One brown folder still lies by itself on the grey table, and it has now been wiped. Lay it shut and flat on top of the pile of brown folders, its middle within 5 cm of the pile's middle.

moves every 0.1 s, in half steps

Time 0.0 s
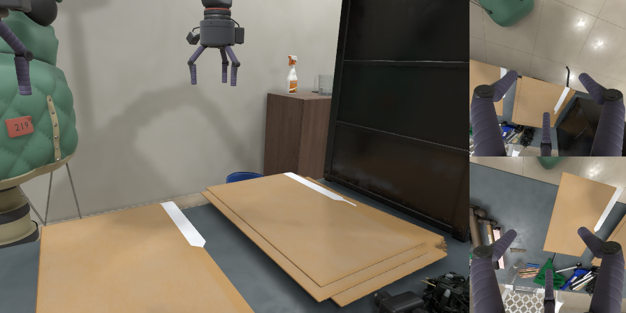C517 R426513339500600500529500596102e362394356 L489515447500600500529500596102e428406488

R498496501 L498498501
L496500498498496504500
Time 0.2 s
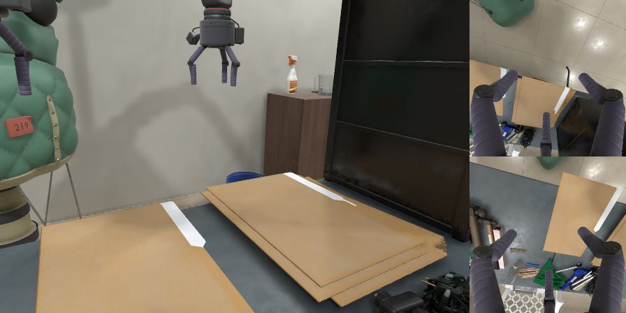C517 R426513339500600500529500596102e362394356 L489515447500600500529500596102e428406488

L492502491492488510500
L482510480486476519500
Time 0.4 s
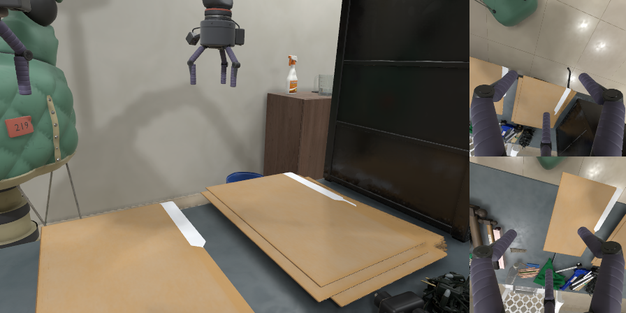C517 R426513339500600500529500596102e362394356 L489516446497600498525503597102e429407488

L473518470478464529500
L460528461472454538500
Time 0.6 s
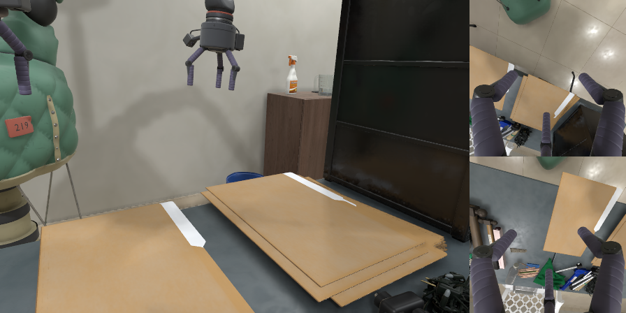C517 R426513339500600500529500596102e362394356 L486518443488599491513511599102e430409488

L453534454468448543500
L444542451466444546500
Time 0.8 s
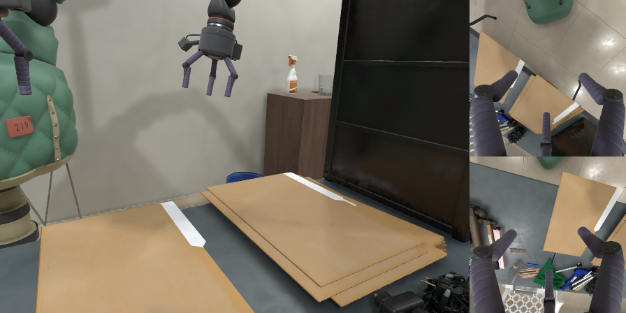C517 R426513339500600500529500596102e362394356 L482521439478595479496521598102e433412489

L439548447464442547468
L434552447464440547500
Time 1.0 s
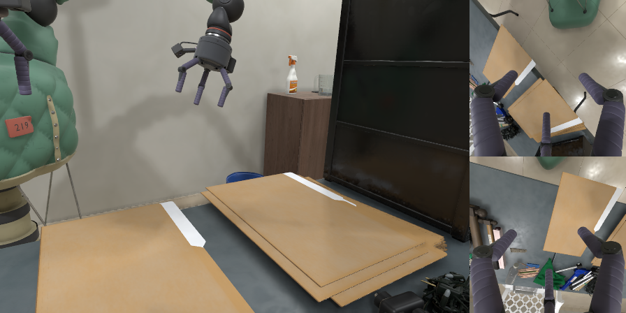C517 R426513339500600500529500596102e362394356 L477526434470589465475529593102e435416490

L431554450464440547500
L427558450464442547500
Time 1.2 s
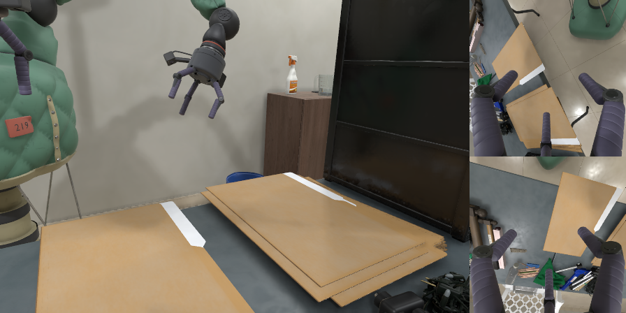C517 R426513339500600500529500596102e361394356 L471531429466580450455533583101e437420492

L427560450464442548500
L427562450464440548500
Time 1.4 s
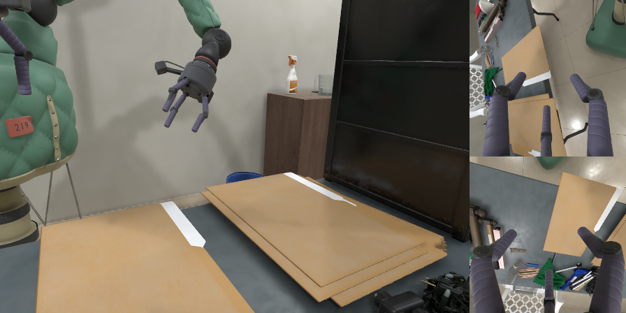C517 R426513339500600500529500596102e361394356 L467534426465572440442533574080e439425494

L427564450463440549500
L425566451464440548500
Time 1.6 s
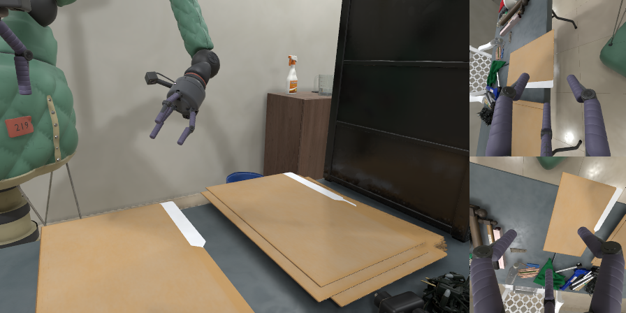C517 R426513339500600500529500596102e362394356 L459541420468556424421529554070e441431496

L426566453464440548500
L429566454464440548500
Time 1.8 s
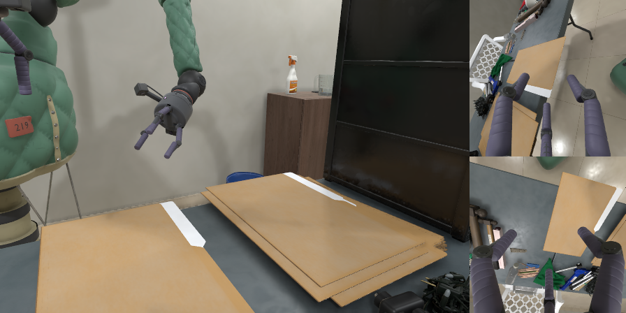C517 R426513339500600500529500596102e362394356 L454546417473547416412524541070e443439497

L433564456464440548500
L437564455464440548500
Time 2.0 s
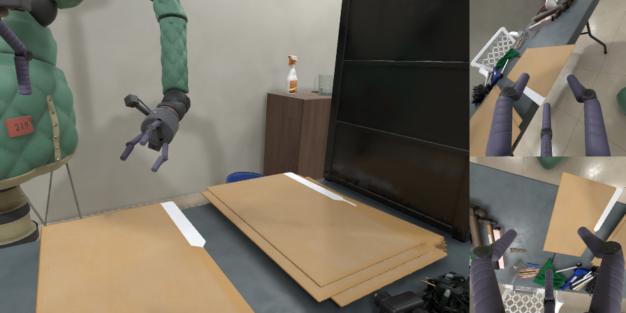C517 R426513339500600500529500596102e362394356 L447553412486531406402511519070e444449498

L441564458464440548500
L446562459464440548500
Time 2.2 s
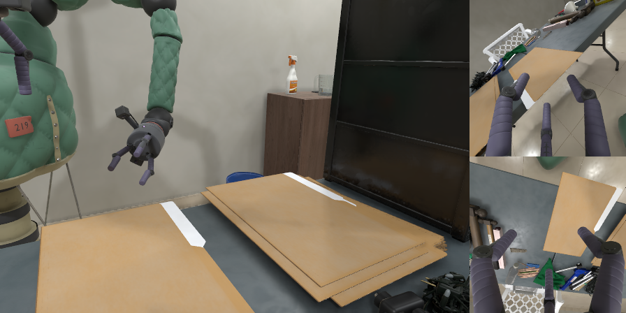C517 R426513339500600500529500596102e362394356 L443559408499520402400498501070e444461497

L452560460464440548500
L460552461468442545500
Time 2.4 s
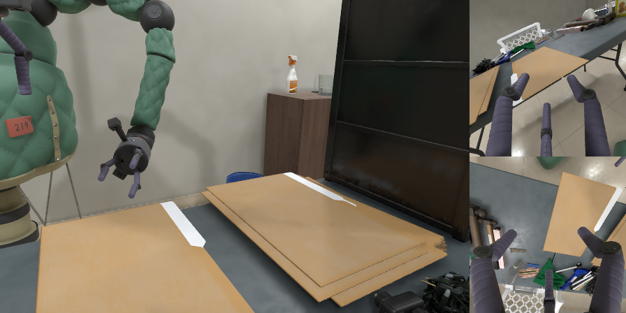C517 R426513339500600500529500596102e362394356 L439564405514511402403483484070e443473494

L465546465470446541500
L474536472474454536500
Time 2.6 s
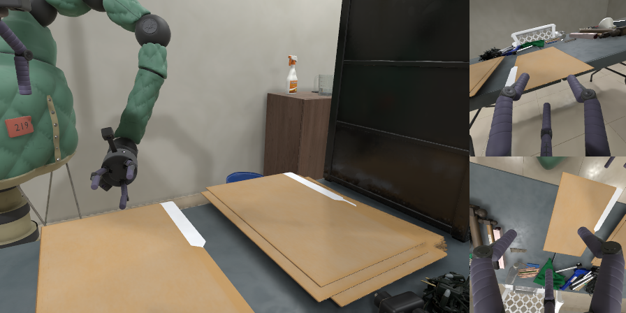C517 R426513339500600500529500596102e362394356 L437568402528505404409469472070e440483490

L480530477478462531500
L488520482482470524500
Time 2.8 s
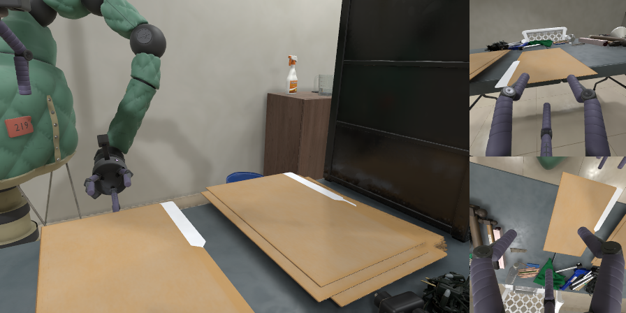C517 R426513339500600500529500596102e362394356 L435571400538502408416459464070e438490485

L491514487486476519500
L496508493491484511500
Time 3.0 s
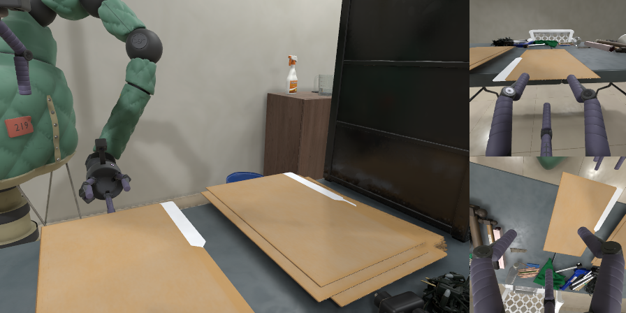C517 R426513339500600500529500596102e362394356 L435572398544500410421453461070e436493481

L495504496494490509500
hold
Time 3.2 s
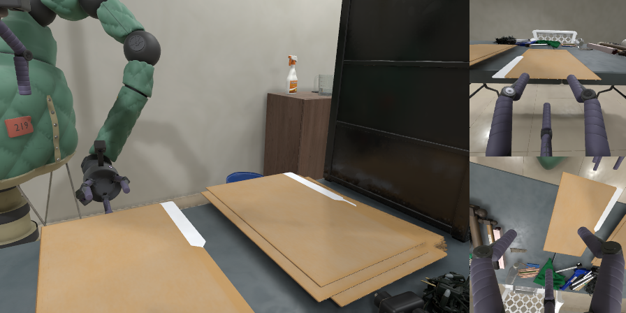C517 R426513339500600500529500596102e362394356 L435573398547500412423450459070e435495479

hold
L500498500500498500500
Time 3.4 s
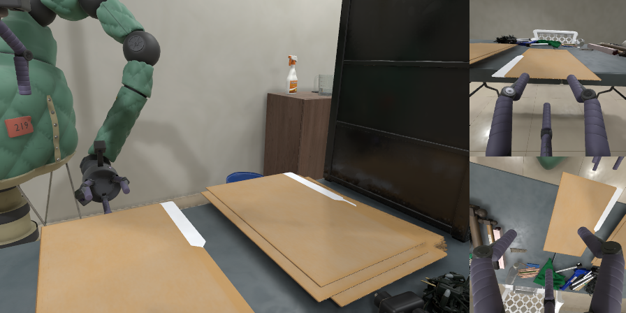C517 R426513339500600500529500596102e362394356 L435573398547500412424450459070e435495478

hold
hold
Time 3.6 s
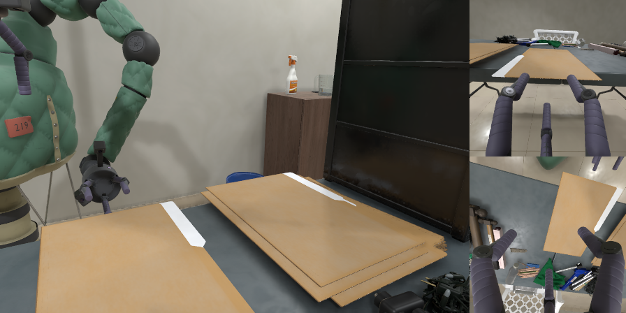C517 R426513339500600500529500596102e362394356 L435573398548500412424450459070e435495477

L500496500500500500481
L509496485
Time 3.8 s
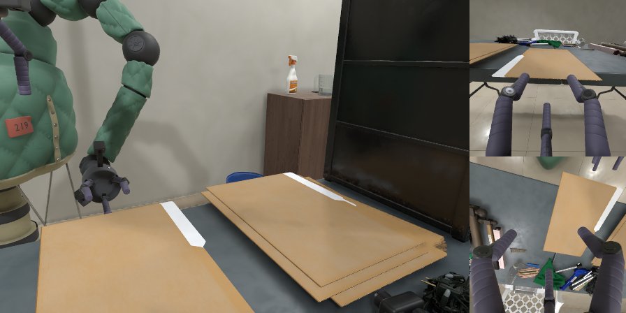C517 R426513339500600500529500596102e362394356 L435573398548500412424450459070e435495477

L517496467500500500465
L524496453
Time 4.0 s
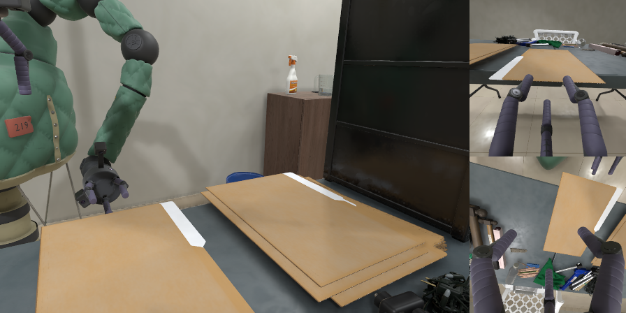C517 R426513339500600500529500596102e362394356 L437573394548500412424450459048e435494475

L525496450500500500471
L523496459
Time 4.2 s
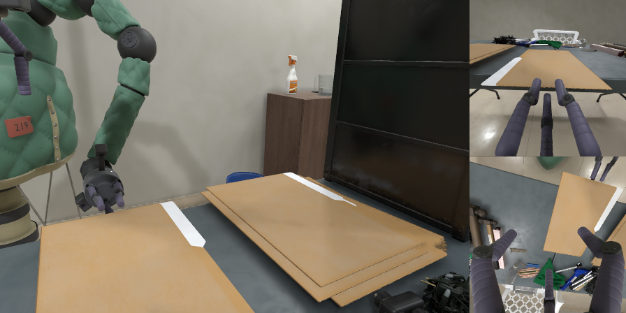C517 R426513339500600500529500596102e362394356 L439573390548500412424450459028e434493470

L518496469
L510498482
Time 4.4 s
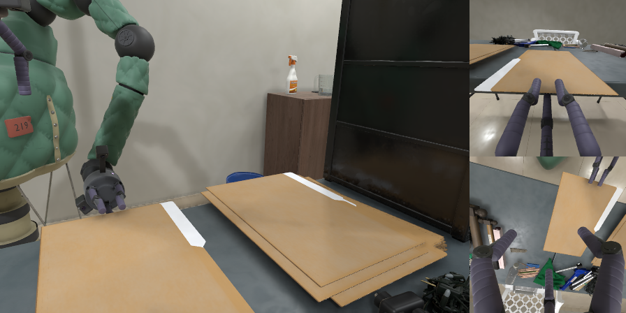C517 R426513339500600500529500596102e362394356 L440573387548500412424450459028e434492466

hold
hold
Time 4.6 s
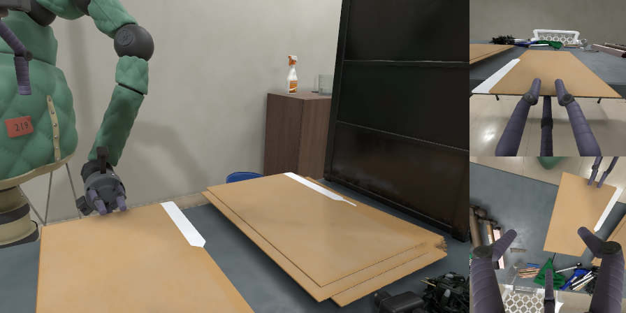C517 R426513339500600500529500596102e362394356 L441573386548500412424450459028e434492465

L499496503500500500472
hold
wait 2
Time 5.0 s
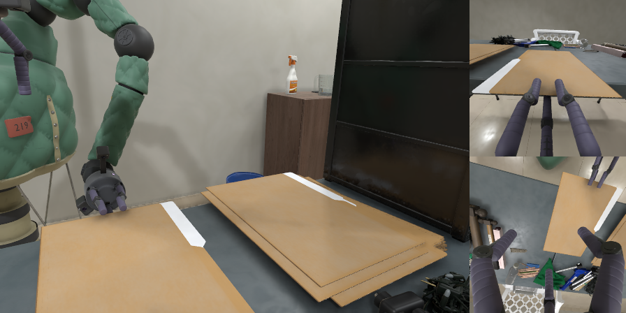C517 R426513339500600500529500596102e362394356 L441573386548500412424450459025e434492465

hold
hold
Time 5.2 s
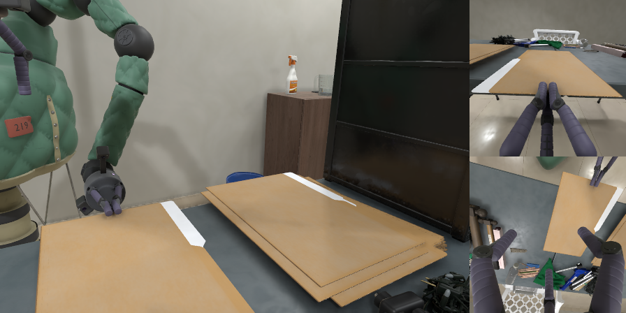C517 R426513339500600500529500596102e362394356 L441573386548501412424450459005e434492465

hold
hold
L498494501
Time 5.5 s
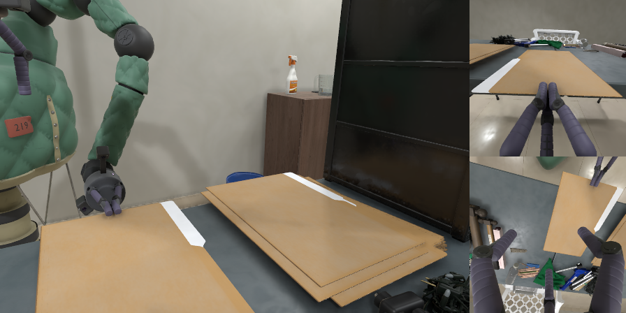C517 R426513339500600500529500596102e362394356 L441573386548501412424450458005e434492465

L498486501
L498472504
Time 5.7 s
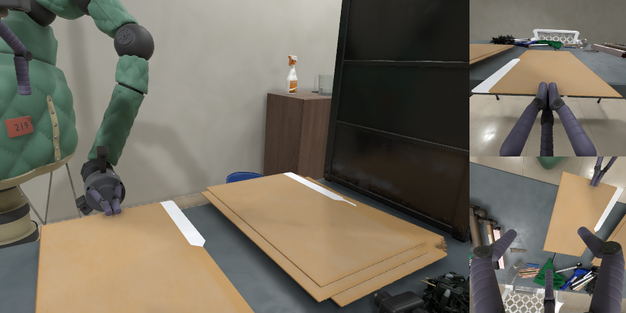C517 R426513339500600500529500596102e362394356 L441573386548501412424450458005e434491465

L501458509
L505448516
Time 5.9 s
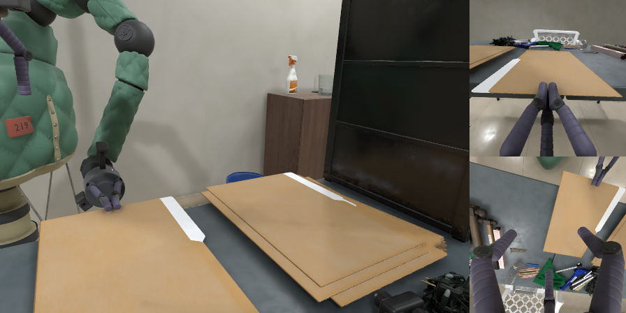C517 R426513339500600500529500596102e362394356 L441569387548501412424450458005e434488465

L512450521
L514460524
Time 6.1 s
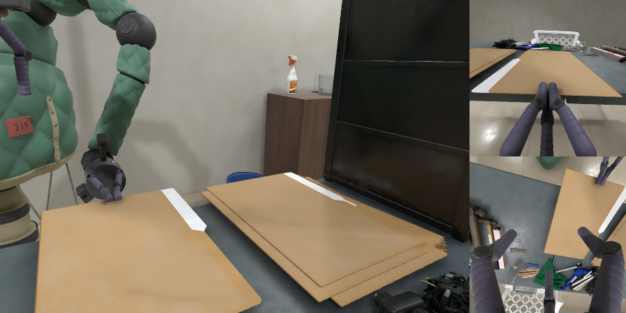C517 R426513339500600500529500596102e362394356 L442565388548501412424450458005e436484466

L512474518
hold
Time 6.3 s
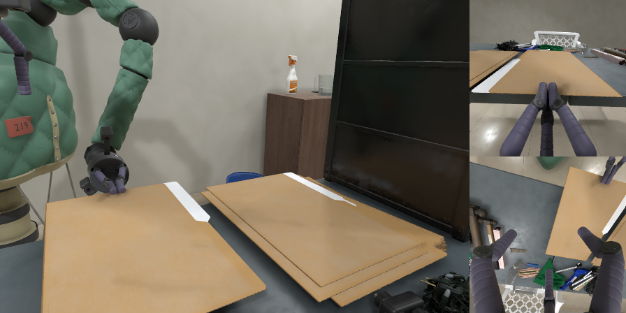C517 R426513339500600500529500596102e362394356 L443563390548501412424450458005e437482469

hold
hold
hold
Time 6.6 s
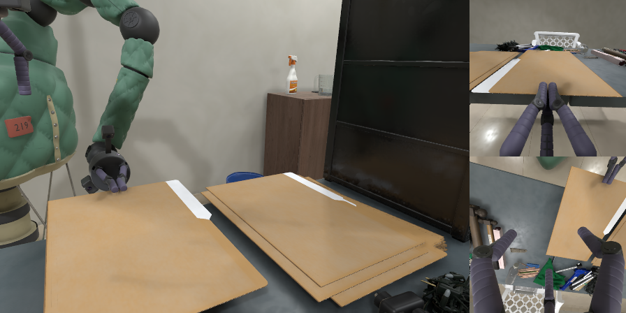C517 R426513339500600500529500596102e362394356 L443562390548501412424450458005e437481469

hold
L498496504
L498494504497500499500
hold
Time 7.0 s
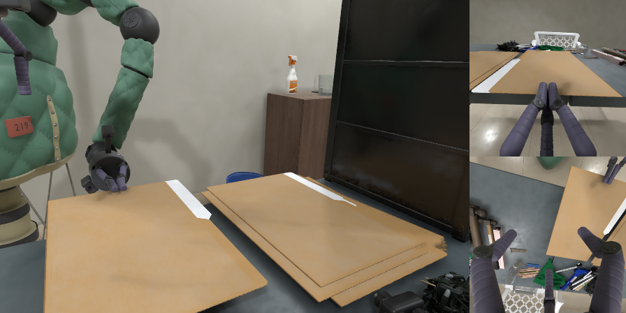C517 R426513339500600500529500596102e362394356 L443562390548501412424450458005e437481469

hold
hold
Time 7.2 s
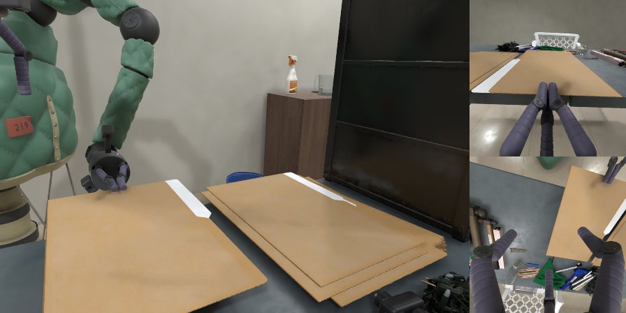C517 R426513339500600500529500596102e362394356 L443562391548500412424450459005e437481469

L517496518
L536496533
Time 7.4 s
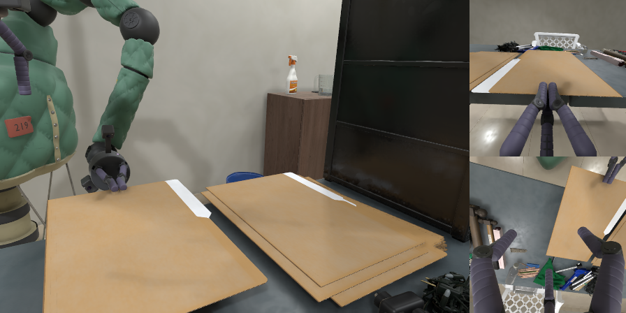C517 R426513339500600500529500596102e362394356 L443562391548500412424450459005e437481470

L565496555
L583496568
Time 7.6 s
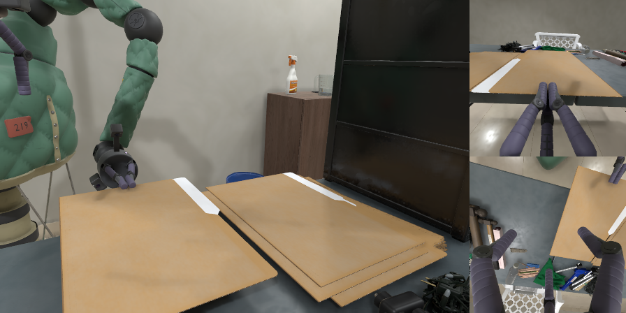C517 R426513339500600500529500596102e362394356 L448562395548500412424450459004e439481475

L597498575
L601498577
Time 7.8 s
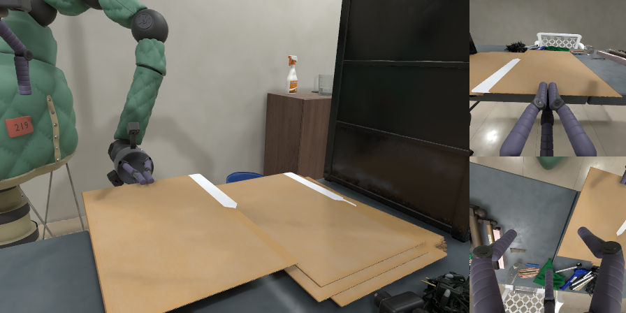C517 R426513339500600500529500596102e362394356 L457562401548500412424450459004e441480483

L602500574
L605500572
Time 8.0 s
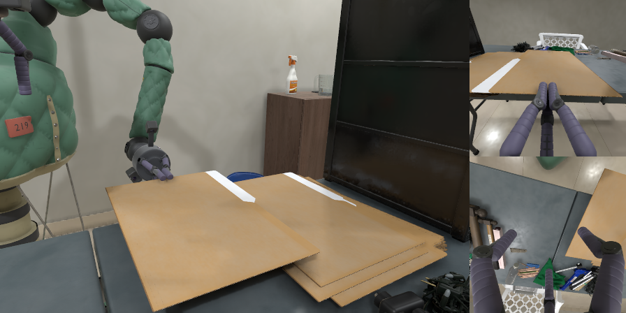C517 R426513339500600500529500596102e362394356 L465562408547500412424450459004e442480490

L606502569
L604502568
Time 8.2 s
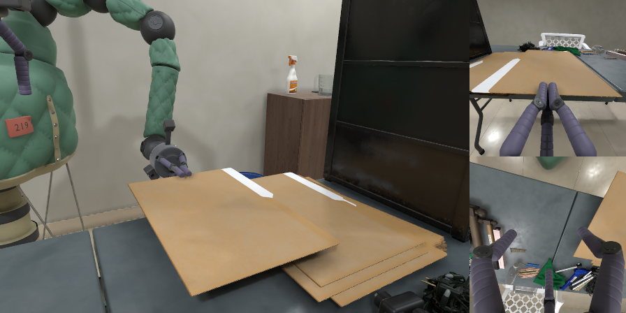C517 R426513339500600500529500596102e362394356 L475563413547500412424450459004e443480495

L605504565
L607506564
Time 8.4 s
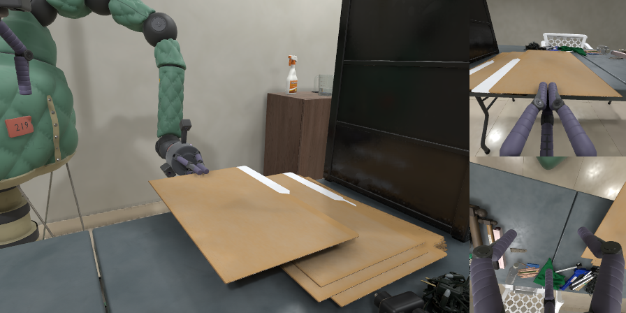C517 R426513339500600500529500596102e362394356 L484563419547500412424450459004e444480499

L607510561
L607512557
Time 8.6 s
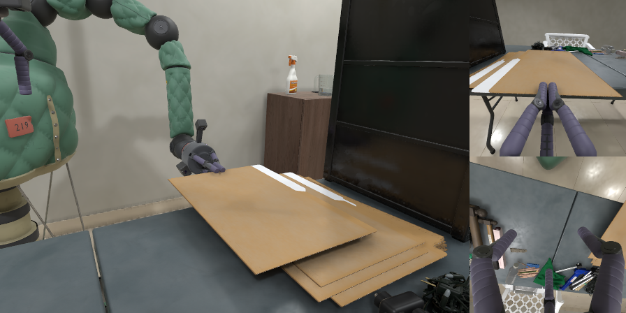C517 R426513339500600500529500596102e362394356 L493564424547500412424450459004e444482502

L596512547
L584512536
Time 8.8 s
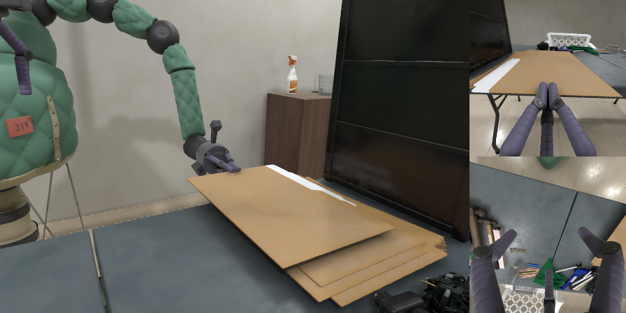C517 R426513339500600500529500596102e362394356 L502566429547499412424450460004e445486503

L565512522
L551510512
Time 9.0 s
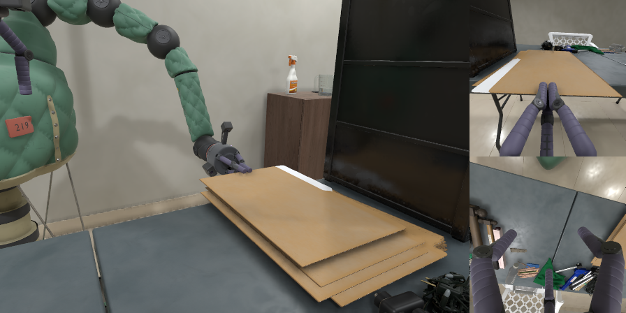C517 R426513339500600500529500596102e361394356 L507567431547500412424450459004e445489503

L533506500
R498498501 L521502496
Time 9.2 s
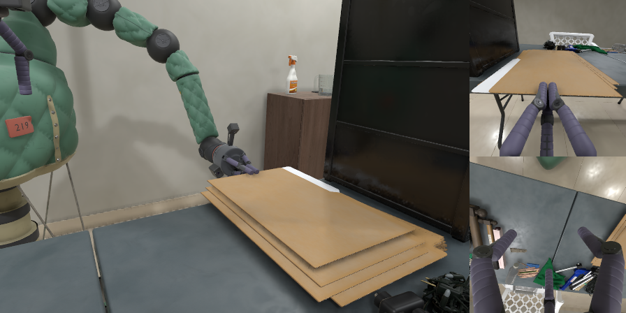C517 R426513339500600500529500596102e361394356 L513568432547500412424450459004e444491502

L510498493
hold
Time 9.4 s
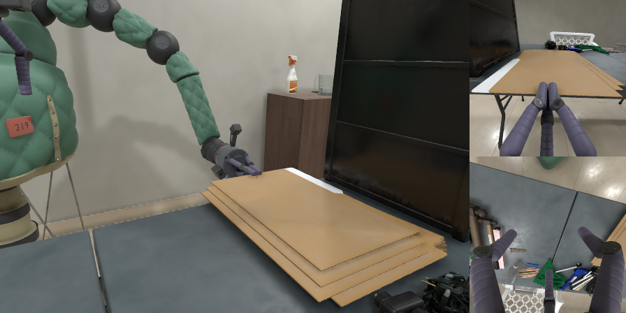C517 R426513339500600500529500596102e362394356 L514568431548500412424450459004e444492501

hold
hold
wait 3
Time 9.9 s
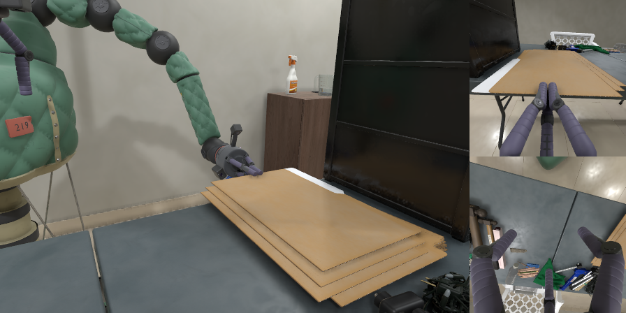C517 R426513339500600500529500596102e362394356 L514568431548500412424450459004e444492501

L496494501
hold
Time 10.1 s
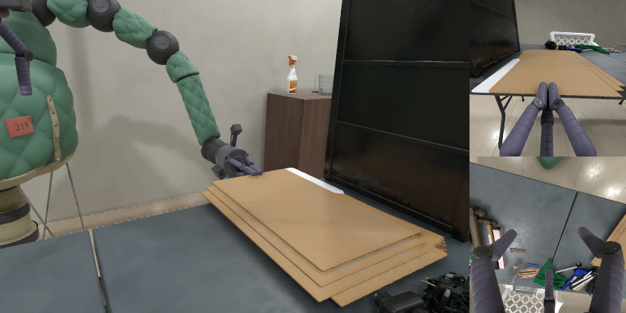C517 R426513339500600500529500596102e362394356 L514568431548500412424450459004e444492501

hold
hold
hold
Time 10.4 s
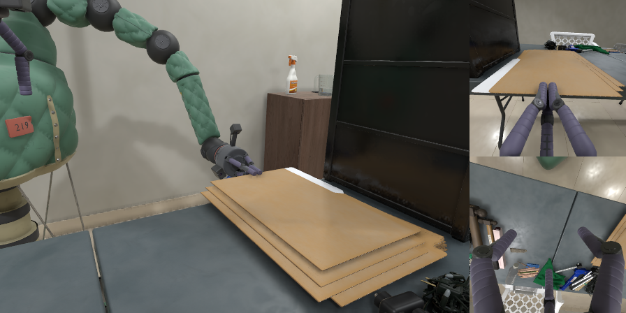C517 R426513339500600500529500596102e362394356 L514568431548500412424450459004e444492501

L500498500502500499524
hold
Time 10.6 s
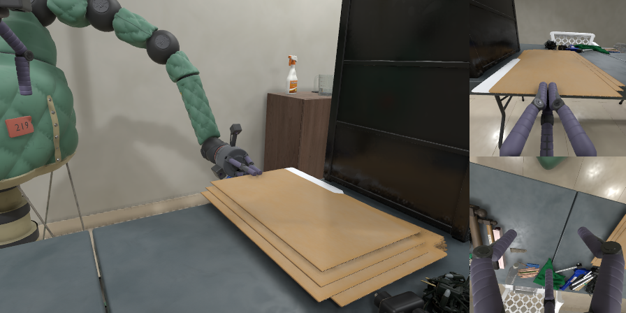C517 R426513339500600500529500596102e362394356 L514568431548500412424450459004e444492501

L498496501
hold
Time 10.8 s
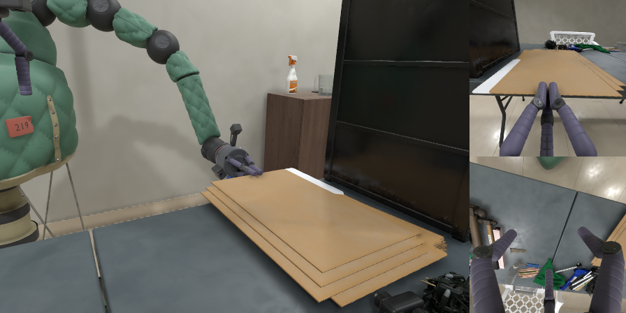C517 R426513339500600500529500596102e362394356 L514568431548500412424450458012e445492501

hold
hold
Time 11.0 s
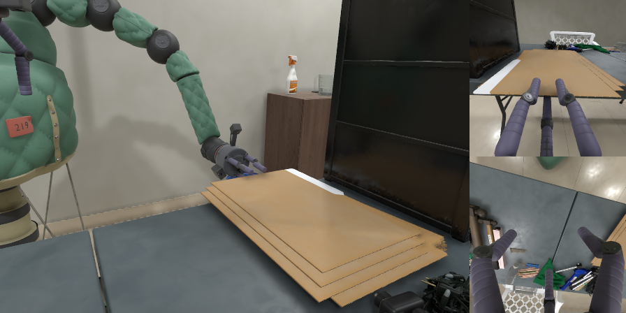C517 R426513339500600500529500596102e362394356 L514568431548500412424450458030e445492501

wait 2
L496496508498500501515
L487496520
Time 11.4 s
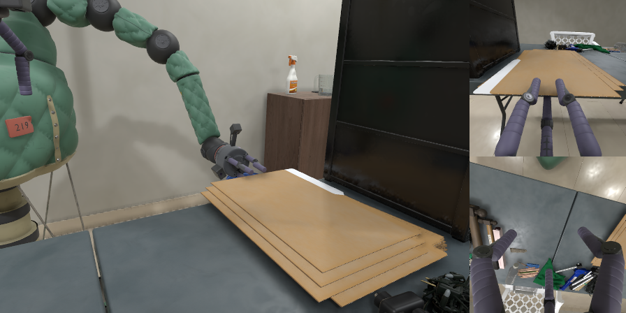C517 R426513339500600500529500596102e362394356 L514568431548500412424450459030e445492501

L475496543500500500540
L464492565
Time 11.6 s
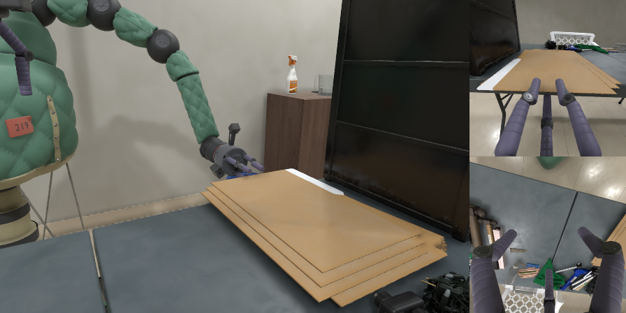C517 R426513339500600500529500596102e362394356 L512568434548500412424450459030e444491504

L456484579499500498540
L455476580500500500540
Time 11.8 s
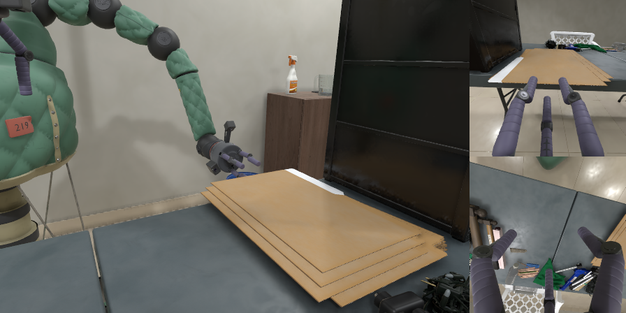C517 R426513339500600500529500596102e362394356 L509567440548500412424450458050e444488509

L463468567500502500540
L473466549500502500533
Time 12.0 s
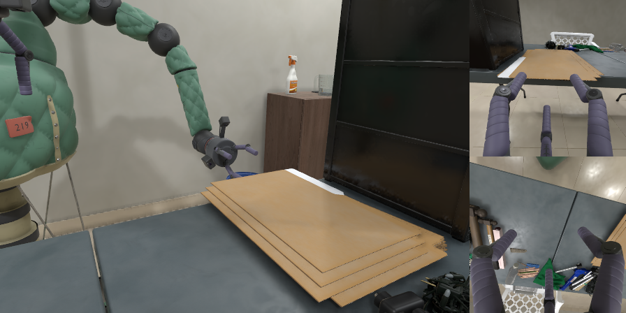C517 R426513339500600500529500596102e362394356 L505565447548500412424450458089e443485515

L484470530
L490482514
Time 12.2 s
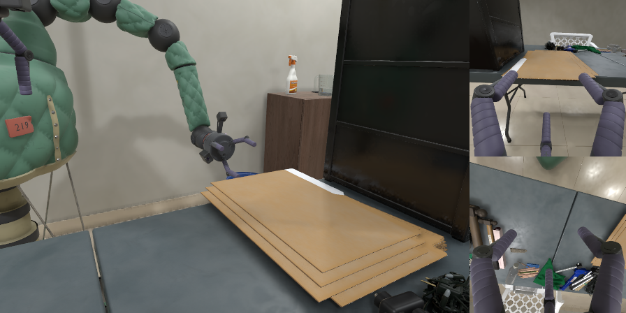C517 R426513339500600500529500596102e362394356 L503563450548500412424450459102e443482517

hold
hold
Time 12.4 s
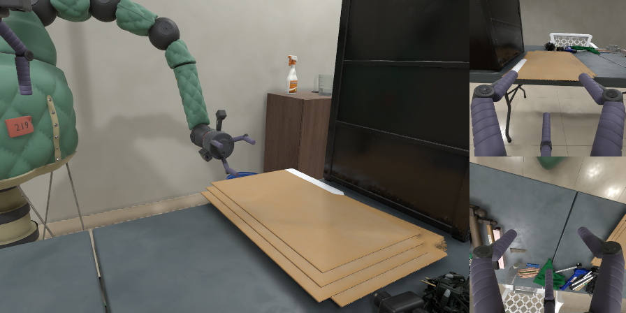C517 R426513339500600500529500596102e362394356 L503562451547500412424450459102e442481518

hold
hold
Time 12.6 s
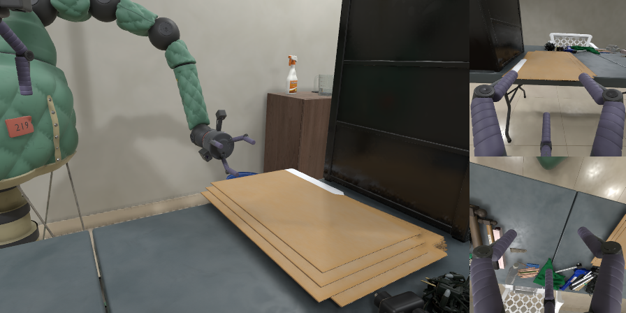C517 R426513339500600500529500596102e362394356 L503562451547500412424450459102e442481518

hold
hold
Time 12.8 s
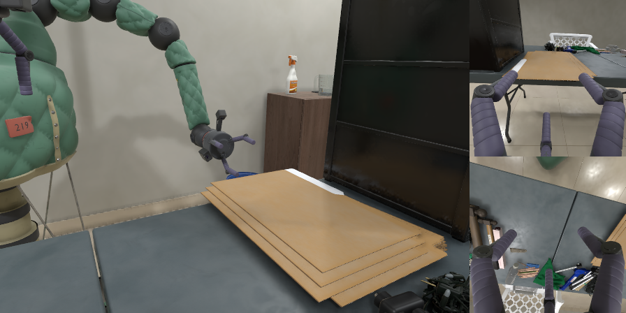C517 R426513339500600500529500596102e362394356 L503562451547500412424450459102e442481518

hold
hold
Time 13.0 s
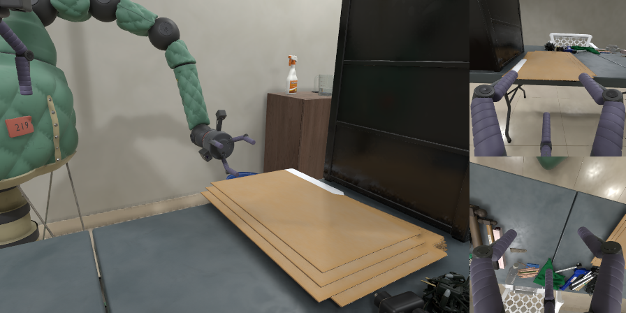C517 R426513339500600500529500596102e362394356 L503562451547500412424450459102e442481518

done
